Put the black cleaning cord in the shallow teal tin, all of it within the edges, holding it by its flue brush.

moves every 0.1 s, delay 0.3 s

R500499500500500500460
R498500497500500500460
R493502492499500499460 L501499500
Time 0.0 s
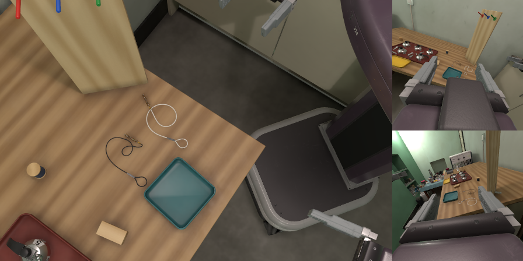C573 R520659351435507425425509566094e547592422 L536645248410507542542493591094e584574209

R485507483499500497500
R478512472499500495500
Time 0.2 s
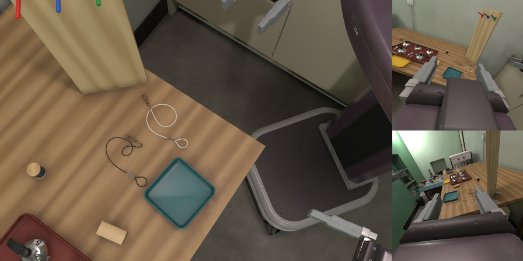C573 R520659351435507425425509566054e546592422 L536645248410507542542493591094e584574209

R472517463501500495500
R469522457504501498500
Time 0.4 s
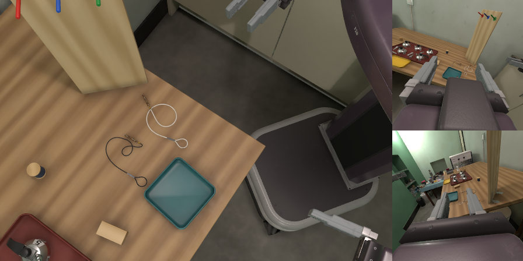C573 R518659349435507424425510565039e544593420 L536645248410507542542493591094e584574209

R467525455509502502500 L500500499
R466526457515503506500
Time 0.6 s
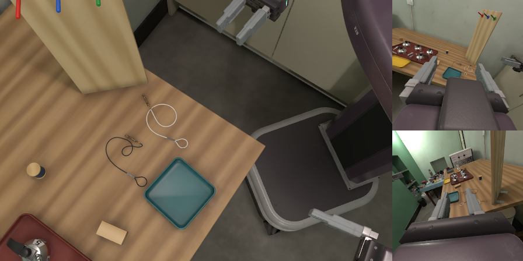C573 R512663342436509424425514565039e533595413 L536645248410507542542493591094e584574209

R464527459519504509500
R463527462521505510500
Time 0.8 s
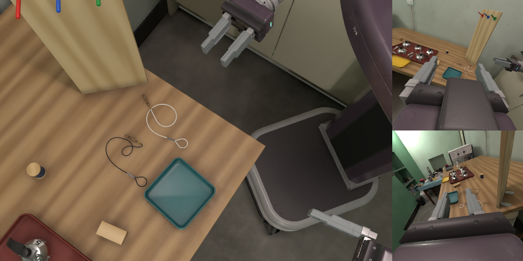C573 R505668332436513424425512565039e518599398 L535645248410507542542493591094e584574209

R461527466522507509500
R459528470523511506500
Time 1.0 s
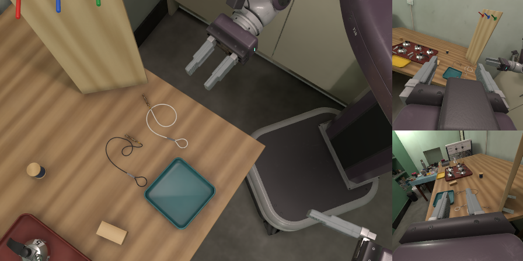C573 R497675323434519427426499567039e508601378 L535645248410507542542493591094e584574209

R460527477521516501500
R463526484517520496500
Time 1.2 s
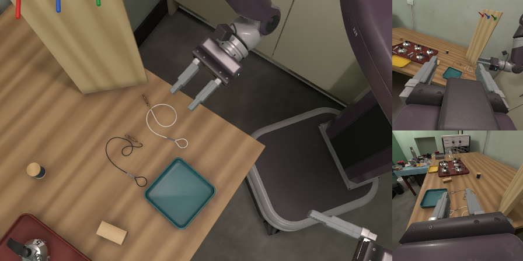C573 R489681315430525433429483568039e505602357 L535645247410507542542493591094e584574209

R468521490511523492500
R475517496506524490500
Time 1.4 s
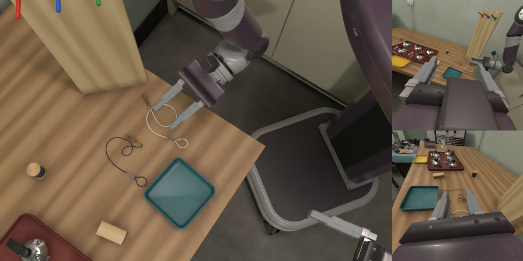C573 R477690308422535448437466570039e507602333 L535645247410507542542493591094e584574209

R481513500501524489500
R486511501495524488500
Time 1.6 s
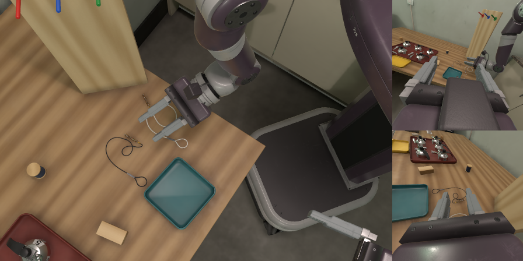C573 R470695306417542464447462576039e510601322 L535645247410507542542493591094e584574209

R491509500491523488500
R494507499488522489500
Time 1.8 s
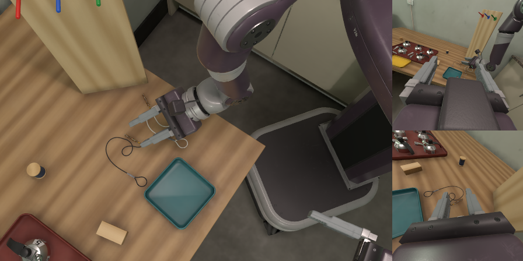C573 R466697305415547475456464582039e512601319 L536645247410507542542493591094e584574209

R496506499487520490500
R498505498488518491500
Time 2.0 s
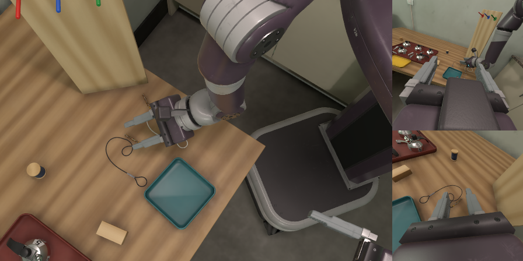C573 R463700305417554487468471590039e514599314 L536645247410507542542493591094e584574209

R500504498490514493500e507497500
R500502498491511495500e510499504
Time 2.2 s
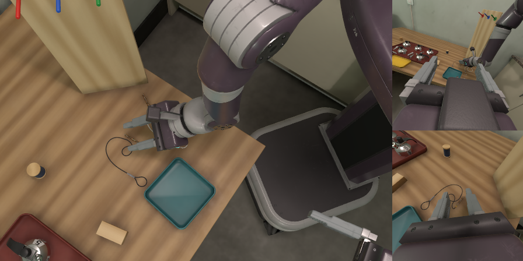C573 R462702305419559495481482597039e515598312 L535645247410507542542493591094e584574209

R501501499494508496500
R501501499496506497500
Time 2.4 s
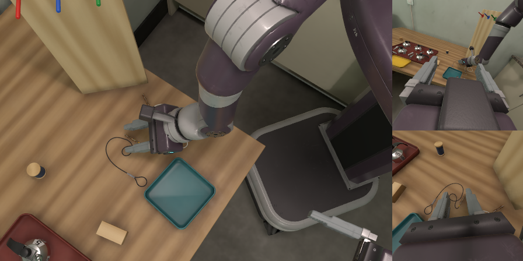C573 R461703304424564501495493600039e516597311 L535645247410507542542493591094e584574209

hold
R501500501499501499500
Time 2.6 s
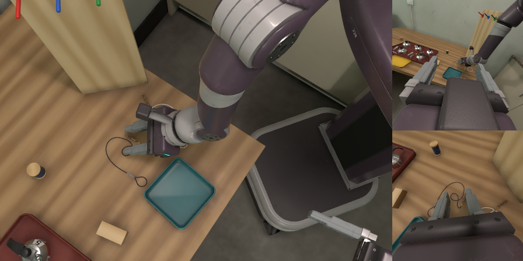C573 R462703304425566502500497600039e517597312 L536645247410507542542493591094e584574209

hold
hold
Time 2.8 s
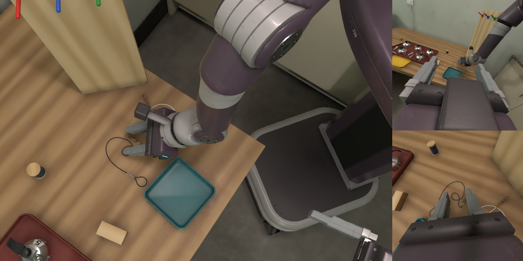C573 R462704303426568503504500600039e518597311 L536645247410507542542493591094e584574210

hold
hold
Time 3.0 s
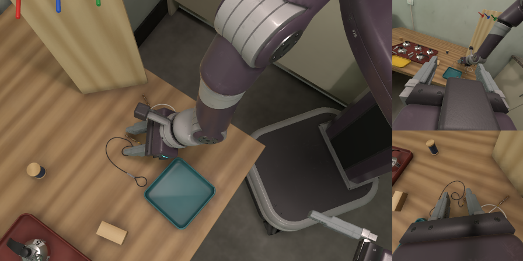C573 R462704303427568504505500600039e518597312 L535645247410507542542493591094e584574210

hold
R500498502
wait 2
R501499501500500500479
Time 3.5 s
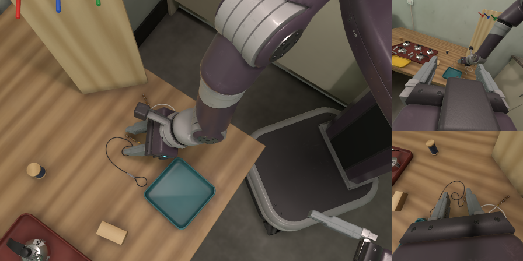C573 R462704303427568503505500600039e518596312 L535645247410507542542493591094e584574209

R501501502
R500502503
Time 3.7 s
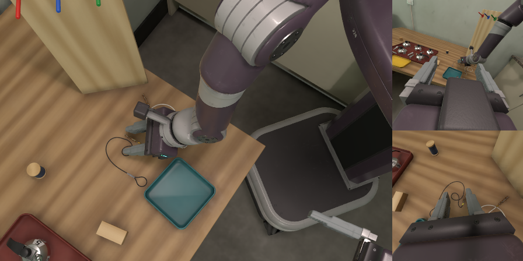C573 R462704304427568503505500600039e518596312 L535645247410507542542493591094e584574210

R500503505
R500503505
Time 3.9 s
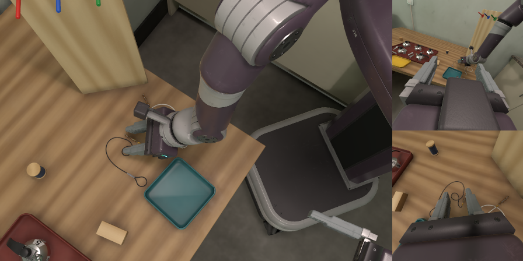C573 R462704304427568503505500600018e518596312 L536645247410507542542493591094e584574210

R499503504
R499504504500501500500
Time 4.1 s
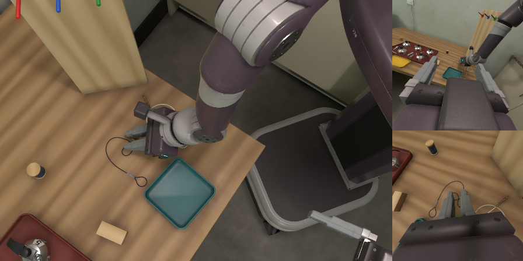C573 R462704304427568503505500600018e518597312 L536645247410507542542493591094e584574210

R500504505
R500503505
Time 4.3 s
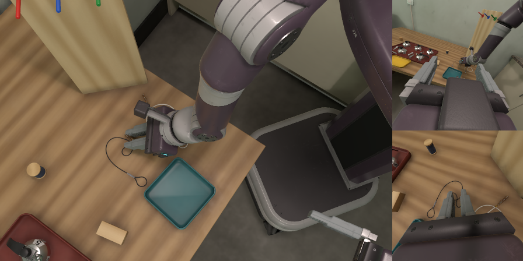C573 R461705305427568503505500600018e518598313 L535645247410507542542493591094e584574210

R500503504
R500504503
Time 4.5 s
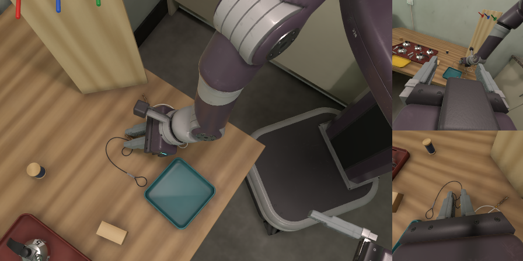C573 R461706306427568504506500600018e518599314 L536645247410507542542493591094e584574210

R500504503
R500504503
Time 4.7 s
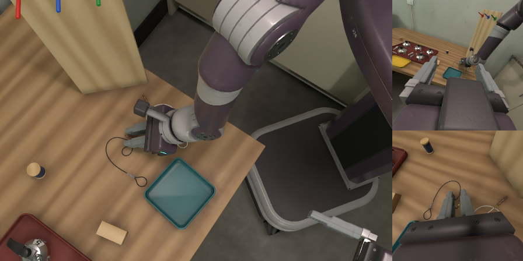C573 R461707306427568504505500600018e517600314 L535645247410507542542493591094e584574210

R500504502
R501504502
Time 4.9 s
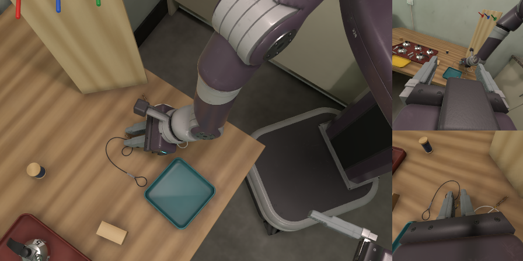C573 R461708307427568504505500600018e517601314 L536645247410507542542493591094e584574210

R501503501
R500503501
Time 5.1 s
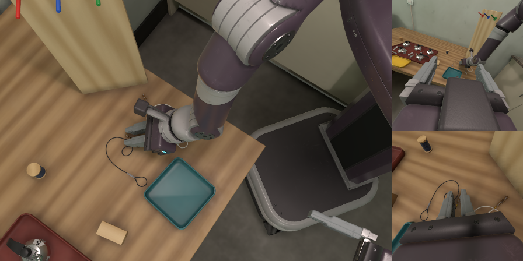C573 R461709307427568504506500600018e517602315 L535645247410507542542493591094e584574210

R500503501
R501503501
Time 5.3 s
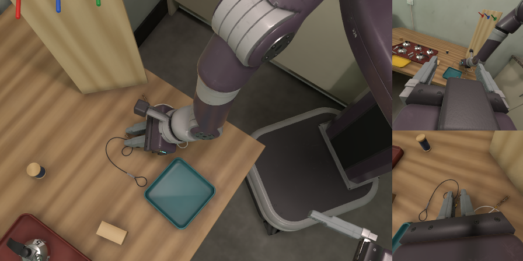C573 R461710307427568504506500600018e517603315 L535645247410507542542493591094e584574210

R501503501
R501499501
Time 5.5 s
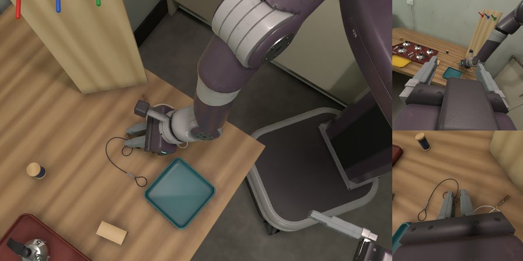C573 R461711307427568504506500600018e517604315 L536645247410507542542493591094e584574210

hold
hold
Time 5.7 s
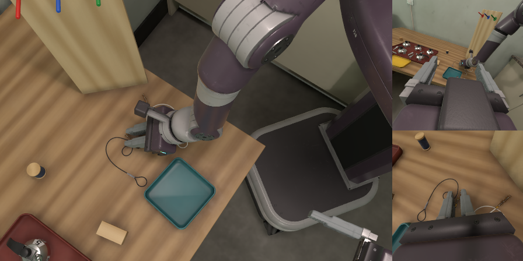C573 R461711307427568504506500600018e517604315 L536645247410507542542493591094e584574209

hold
hold
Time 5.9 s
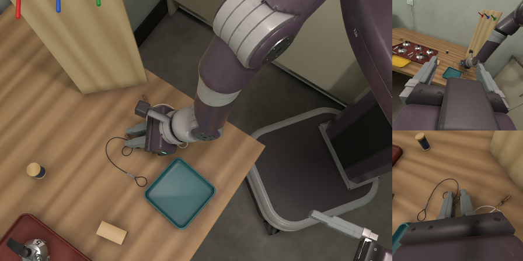C573 R461711307427568504505500600018e518604315 L536645247410507542542493591094e584574210

hold
R501500501500500500482
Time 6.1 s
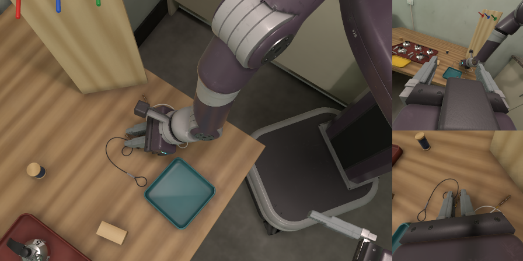C573 R461711307427568504505500600018e518604315 L536645247410507542542493591094e584574210

hold
hold
hold
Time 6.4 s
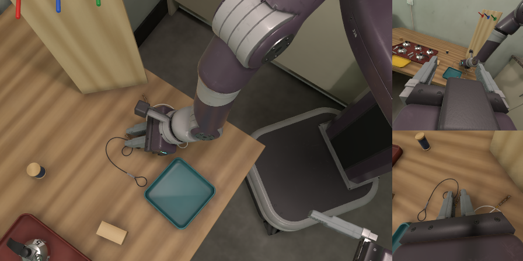C573 R461711307427568504505500600018e518604315 L536645247410507542542493591094e584574210

hold
hold
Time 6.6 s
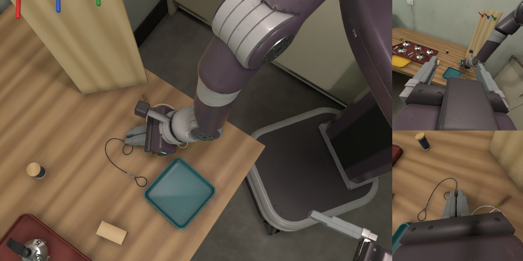C573 R461711307427568504505500600007e518604315 L535645247410507542542493591094e584574209

R501493501
R501485501
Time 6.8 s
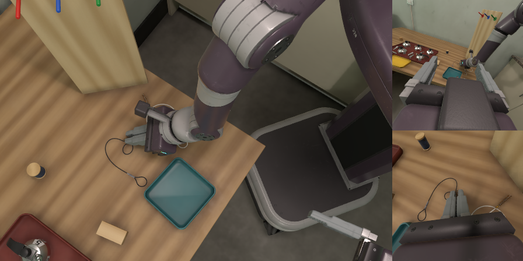C573 R461711307427568504505500600006e518604315 L536645247410507542542493591094e584574209

R500473497
R501463493500499500500
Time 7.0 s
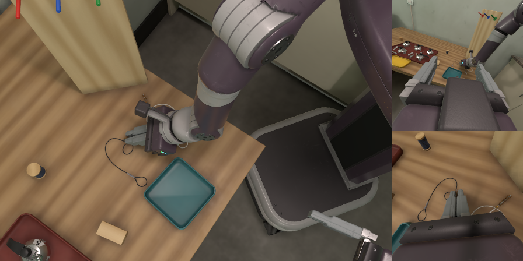C573 R461710307427568504505500600006e518603315 L535645247410507542542493591094e584574209

R502452488500498500500
R502445484500497500500
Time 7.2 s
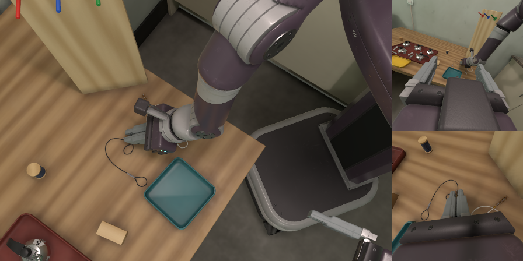C573 R461707307427568504505500600006e518601315 L535645247410507542542493591094e584574209

R502442481500497501500
R502441479500497501500
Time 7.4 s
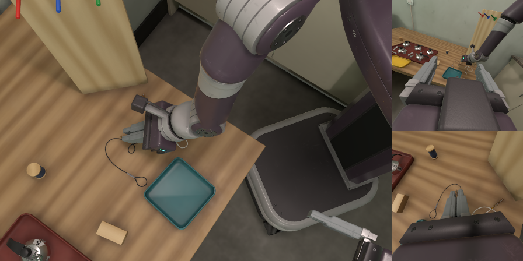C573 R461698305427568503504500600006e518593314 L535645247410507542542493590094e584574209

R503442478500497500500
R503441477500497500500
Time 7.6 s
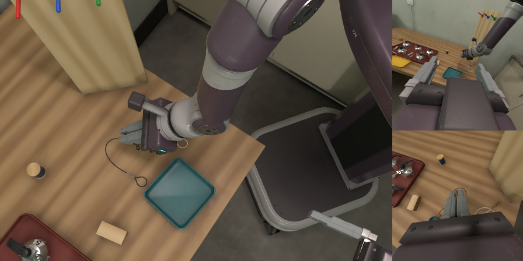C573 R462686301427568501501500600006e521582314 L536645247410507542542493590094e584574209

R502441479500496500500
R502442481500496500500
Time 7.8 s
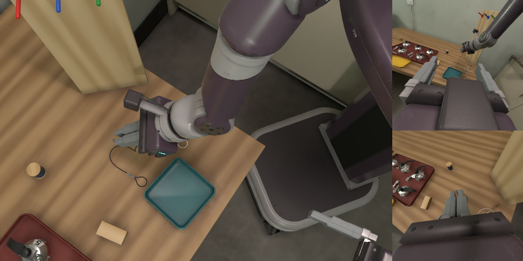C573 R462670294426568499498500600006e526566314 L536645247410507542542493590094e584574209

R502445484500496500500
R502449486500496501500
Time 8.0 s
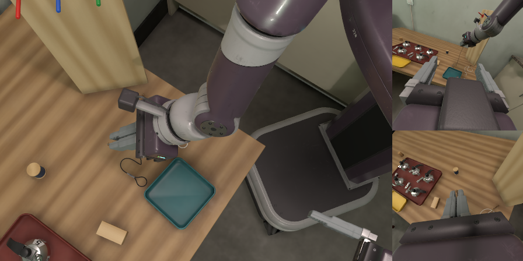C573 R463657289426567496495500600006e530557315 L535645247410507542542493590094e584574210

R503452491500496501500
R505453495500496500500
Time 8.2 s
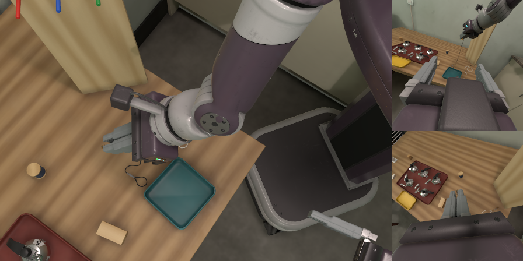C573 R463645286426567494492500600006e534548317 L536645247410507542542493590094e584574210

R508455496500496500500
R510456496500495500500
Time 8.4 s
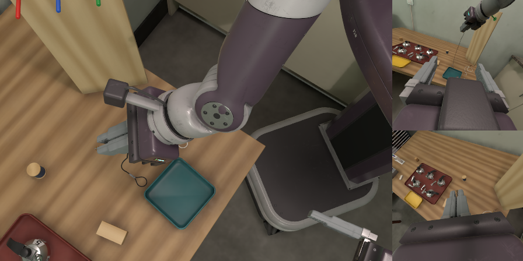C573 R463638283426567492490500599006e536545318 L536645247410507542542493590094e584574210

R513458496500495501500
R515462495500496501500
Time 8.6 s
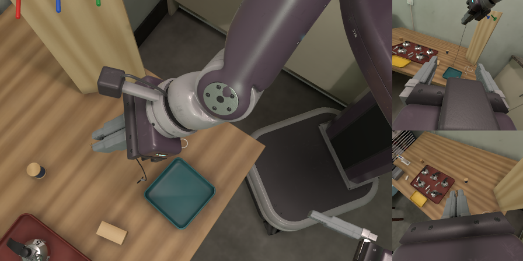C573 R465628282426567490487500599006e540539322 L535645247410507542542493590094e584574210

R517473494500496500500
R518485493500496500500
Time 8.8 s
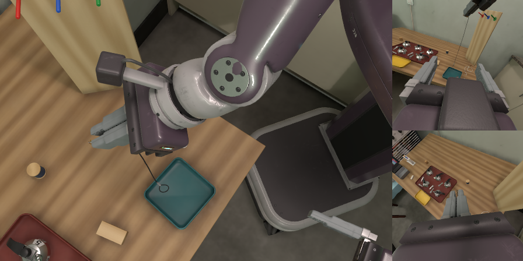C573 R467618281427567487483500599006e544533325 L536645247410507542542493590094e584574210

R518500493500497500500
R518512493500497500500
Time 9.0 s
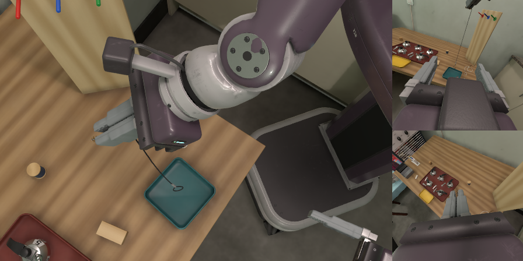C573 R470611280426566485480500598006e548529328 L536645247410507542542493590094e584574210

R516518493499496500500
R514519495499497500500
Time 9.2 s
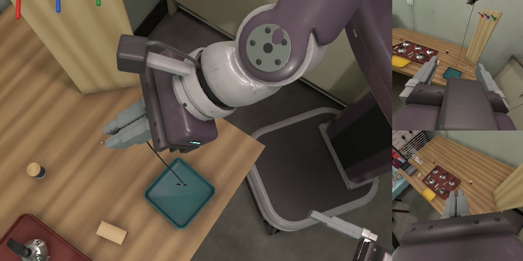C573 R475610278427566483477500597006e552527330 L536645247410507542542493591094e584574210

R513514496500497500500
R511508497
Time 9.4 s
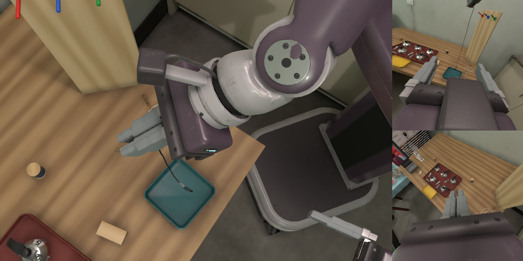C573 R478613276427566481475500597006e552528329 L536645247410507542542493591094e584574210

R507503499500499500500
hold
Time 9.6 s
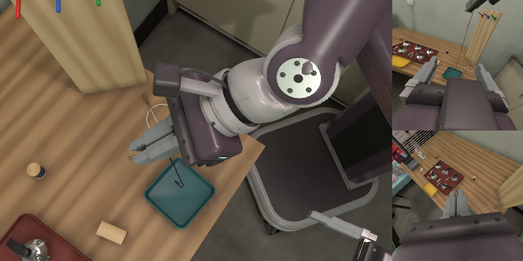C573 R481617275428566480473500596006e552529327 L535645247410507542542493591094e584574210

hold
hold
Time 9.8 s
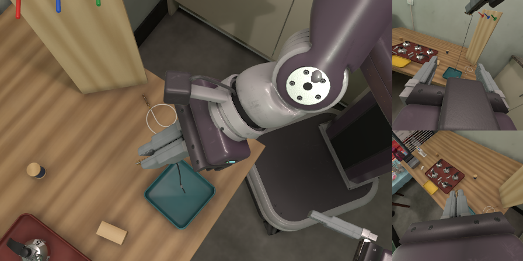C573 R483619274428566479472500596006e553530326 L536645247410507542542493591094e584574210

hold
hold
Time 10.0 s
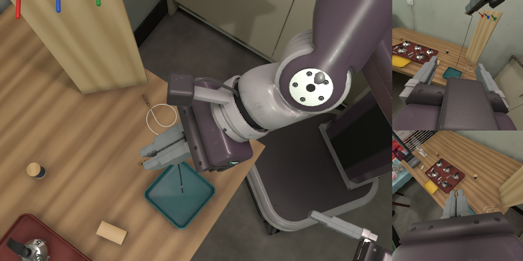C573 R483619274428566479471500596006e553530326 L536645247410507542542493591094e584574210

hold
hold
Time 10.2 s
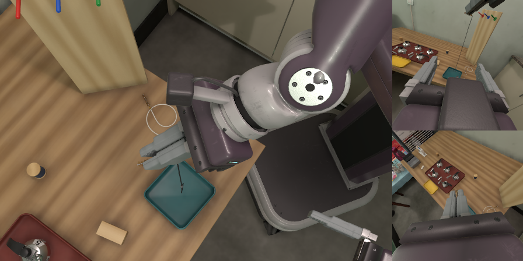C573 R483619274428566479472500596006e553530326 L535645247410507542542493591094e584574210

hold
hold
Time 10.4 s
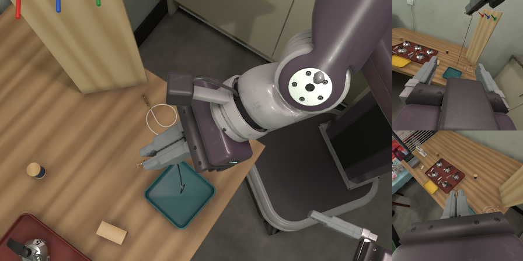C573 R483619274428566479472500596006e553530326 L536645247410507542542493591094e584574210

hold
hold
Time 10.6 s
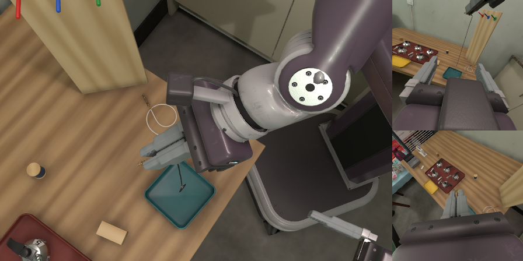C573 R483619274428566479472500596006e553530326 L536645247410507542542493591094e584574210

hold
hold
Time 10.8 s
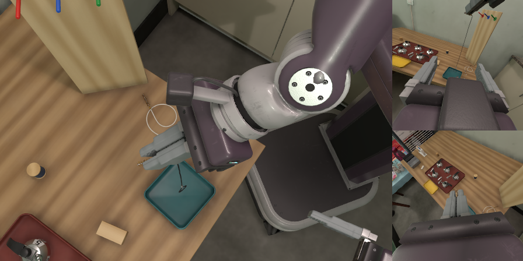C573 R483619274428566479472500596006e553530326 L536645247410507542542493591094e584574210

hold
hold
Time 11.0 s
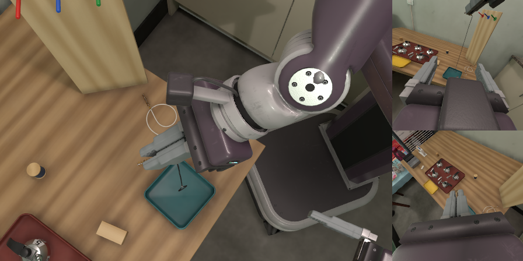C573 R483619274428566479472500596006e553530326 L536645247410507542542493591094e584574210

hold
hold
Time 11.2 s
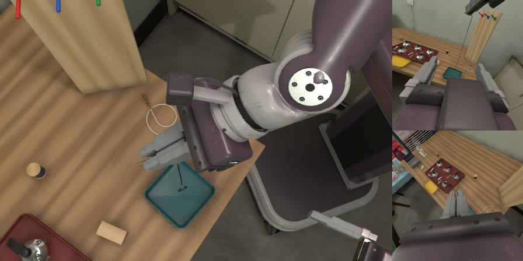C573 R483619274428566479472500596006e553530326 L536645247410507542542493591094e584574210

hold
hold
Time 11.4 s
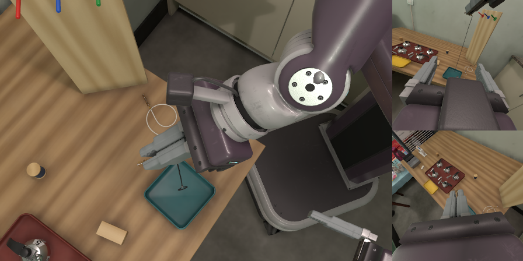C573 R483619274428566479472500596006e553530326 L536645247410507542542493591094e584574210

hold
hold
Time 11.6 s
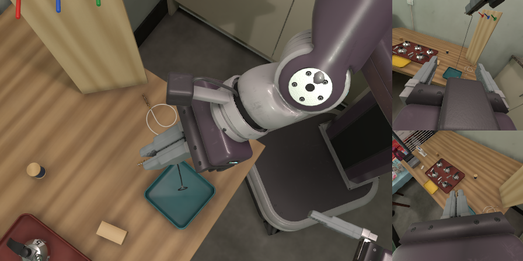C573 R483619274428566479472500596006e553530326 L536645247410507542542493591094e584574210

hold
hold
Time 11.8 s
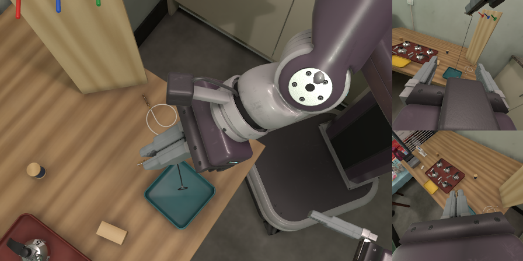C573 R483619274428566479472500596006e553530326 L536645247410507542542493591094e584574210

hold
hold
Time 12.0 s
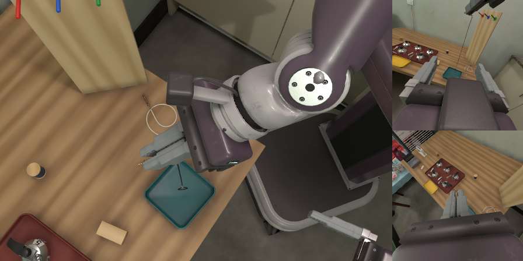C573 R483619274428566479472500596006e553530326 L536645247410507542542493591094e584574210

hold
hold
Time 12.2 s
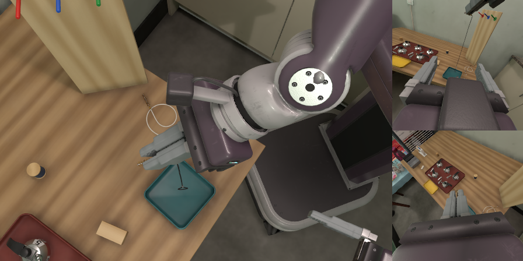C573 R483619274428566479472500596006e553530326 L536645247410507542542493591094e584574210

R501503502
R501507502
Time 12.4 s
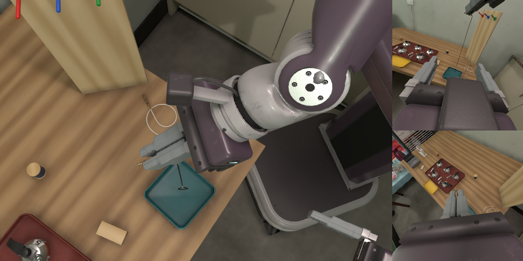C573 R483619274428566479472500596006e553530326 L536645247410507542542493591094e584574210

R500514501
R500521501
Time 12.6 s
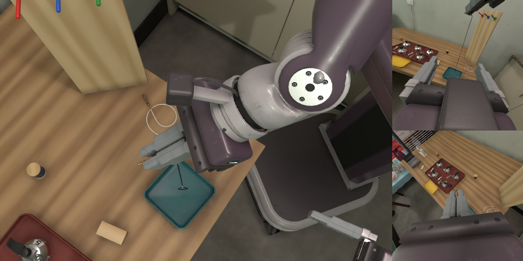C573 R483619274428566479472500596006e553530326 L536645247410507542542493591094e584574210

R500528500
R500532499
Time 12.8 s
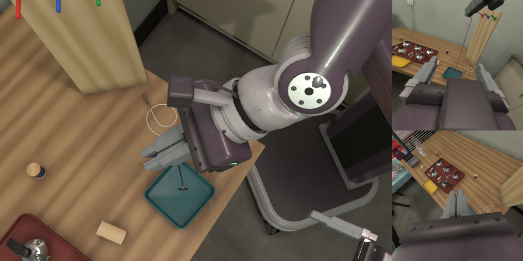C573 R483622274428566479472500596006e552532325 L536645247410507542542493591094e584574210

R500534499
R500535500499499500500
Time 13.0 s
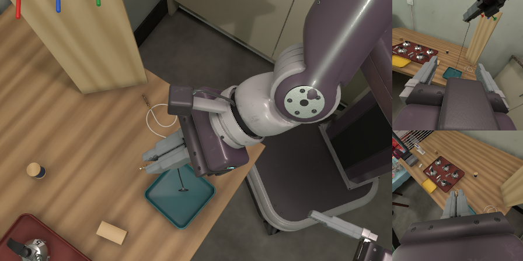C573 R483627274428566479472500596006e551533323 L536645247410507542542493591094e584574210

R501536500
R501536501
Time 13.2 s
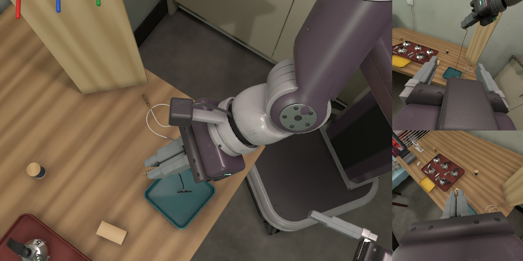C573 R483636273428566479472499596006e548540318 L535645247410507542542493591094e584574210

R501535501
R501535501
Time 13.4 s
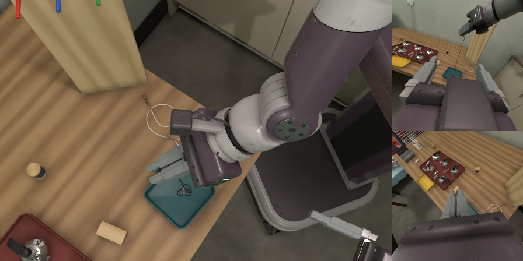C573 R483645273428566479471500596006e545546315 L536645247410507542542493591094e584574210

R501535500
R500535500
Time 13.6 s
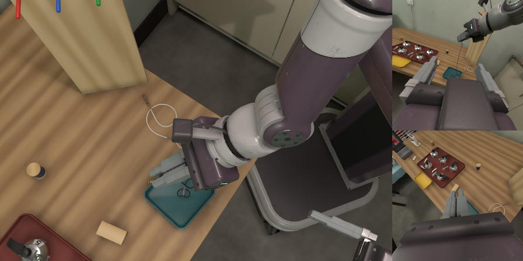C573 R483653273428566479471500596006e543552312 L536645247410507542542493591094e584574210

R500536501
R501535501
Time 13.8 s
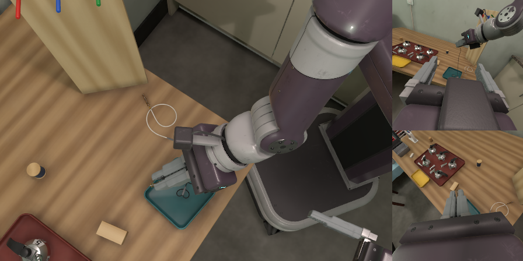C573 R483659273428566479471500596006e542555311 L536645247410507542542493591094e584574210

R502535501e492531488
R502535501
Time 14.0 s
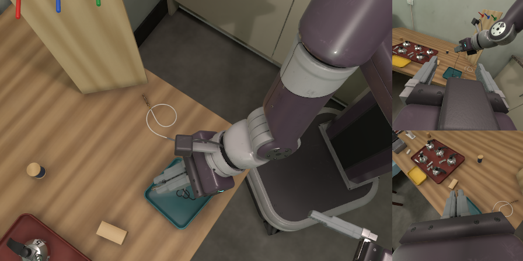C573 R483667273428566479471500596006e541562308 L536645247410507542542493591094e584574210

R503535501
R506535502
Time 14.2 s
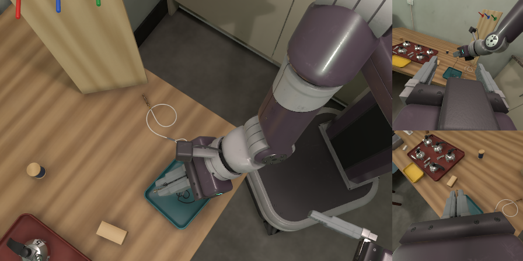C573 R483677273428566479471500596006e538572304 L536645247410507542542493591094e584574210

R509534503
R509533504
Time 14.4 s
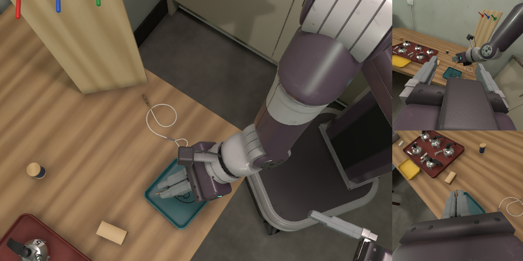C573 R483683273428566479472500596006e537576303 L535645247410507542542493591094e584574210

R508531503
R506528502
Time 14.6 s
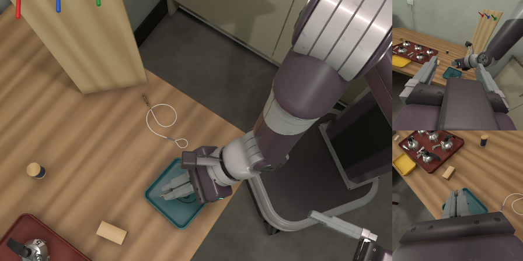C573 R485693273428566479471500596006e537587301 L535645247410507542542493591094e584574210

R504523502
R502517501
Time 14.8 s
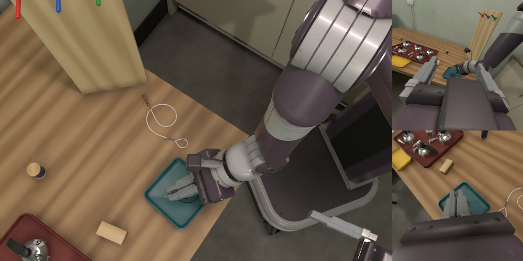C573 R486698274428566479471500596006e538590301 L536645247410507542542493591094e584574210

R502511501
R501506501
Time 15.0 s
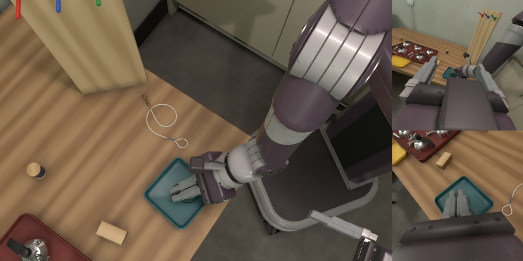C573 R487704274428566479471500596006e539597301 L536645247410507542542493591094e584574210

hold
hold
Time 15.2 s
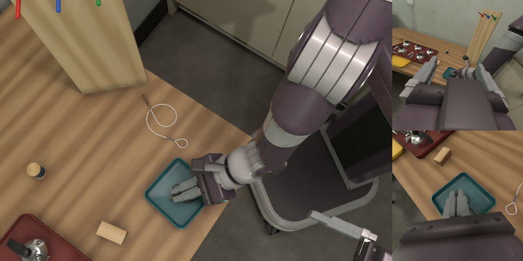C573 R488708274428566478471500596006e539602301 L535645247410507542542493591094e584574210

hold
hold
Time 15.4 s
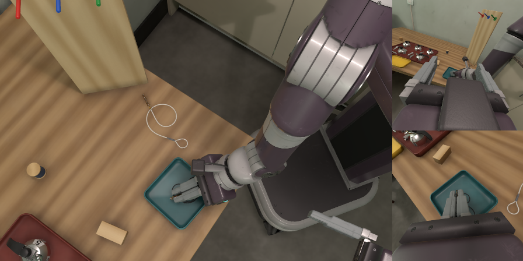C573 R488709274428566478471500596006e539603302 L536645247410507542542493591094e584574210

hold
R501499501500500500531
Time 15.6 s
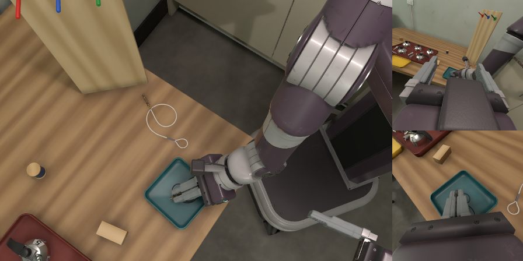C573 R488709274428566478471500596006e539603302 L536645247410507542542493591094e584574210

hold
hold
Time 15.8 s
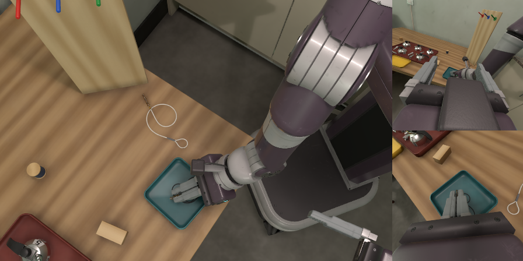C573 R488709274428566478471500596006e539603302 L536645247410507542542493591094e584574210

R500499501
R500498501
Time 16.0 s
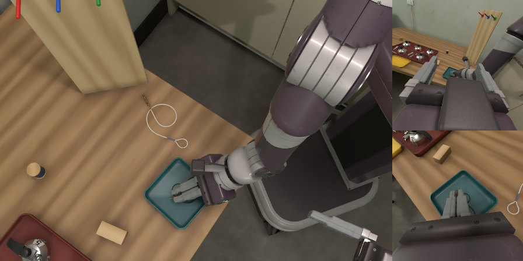C573 R488709274428566478471500596036e539603301 L536645247410507542542493591094e584574210

R501496501
R502491502
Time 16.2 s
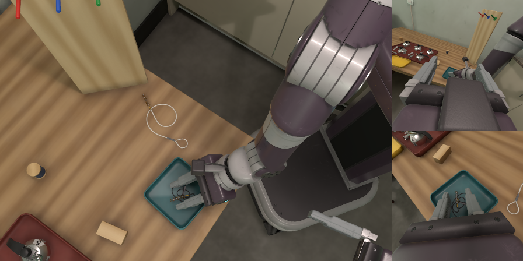C573 R488709274428566478471500596037e539603301 L536645247410507542542493591094e584574210

R504485502
R507479503
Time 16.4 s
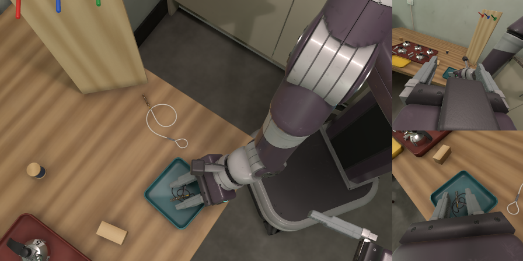C573 R488708274428566478471500596037e539603302 L535645247410507542542493591094e584574210

R510473504
R515469506
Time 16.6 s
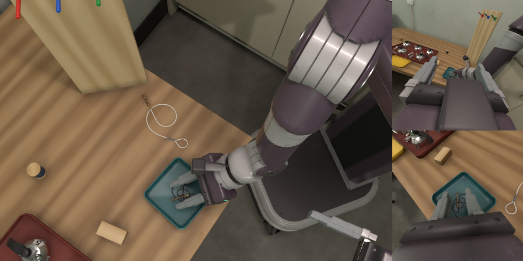C573 R488706274428566478471500596037e540601302 L535645247410507542542493591094e584574210

R522466508
R526466509
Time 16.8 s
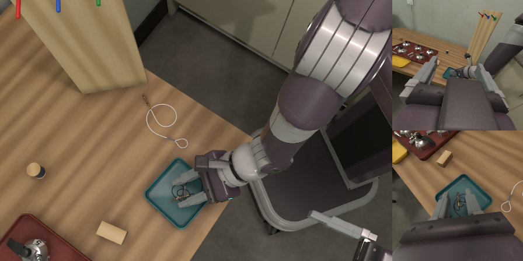C573 R490701275428566478471500596037e541597302 L535645247410507542542493590094e584574209

R525471508
R520478507
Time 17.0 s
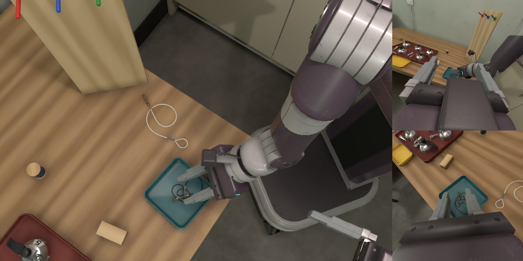C573 R494694276428566478471500596037e543590303 L535645247410507542542493590094e584574209

R513486505
R508492504
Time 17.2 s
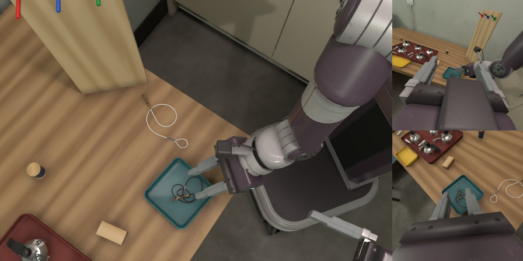C573 R499687278428566478471500596037e548582305 L536645247410507542542493590094e584574209

R504496502
hold
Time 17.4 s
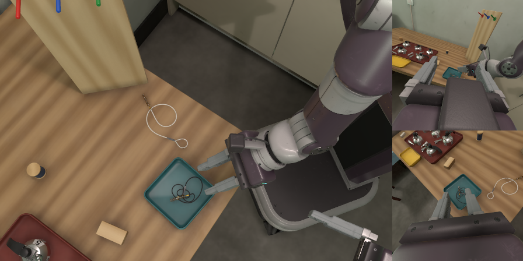C573 R503683279428566478471500596037e552577306 L536645247410507542542493590094e584574210

hold
hold
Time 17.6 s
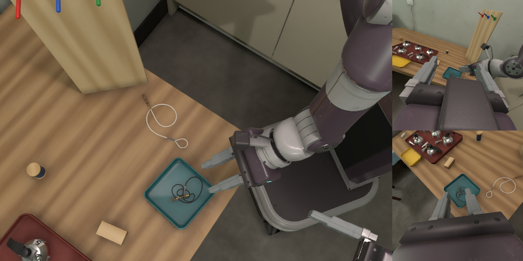C573 R504681279428566478471500596037e553575307 L536645247410507542542493590094e584574210

hold
hold
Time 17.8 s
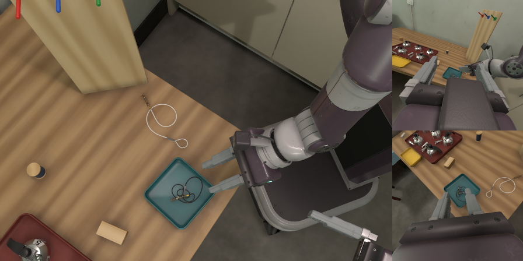C573 R504681279428566478471500596037e553575307 L536645247410507542542493591094e584574210

hold
hold
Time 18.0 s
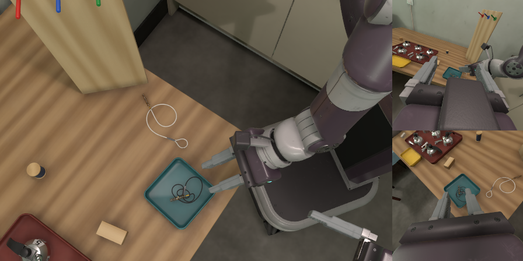C573 R504681279428566478471500596037e553575307 L536645247410507542542493591094e584574210

hold
hold
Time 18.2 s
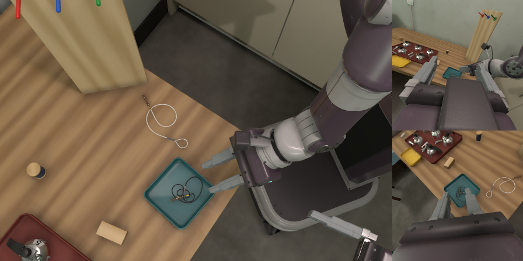C573 R504681279428566478471500596037e553575307 L536645247410507542542493591094e584574210

hold
hold
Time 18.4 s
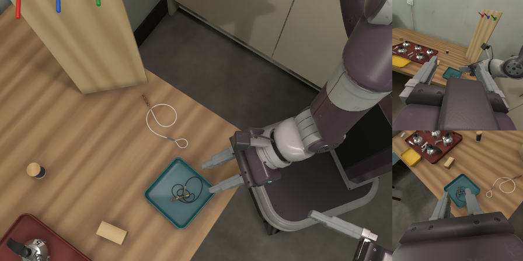C573 R504681279428566478471500596037e553575307 L536645247410507542542493591094e584574210

done
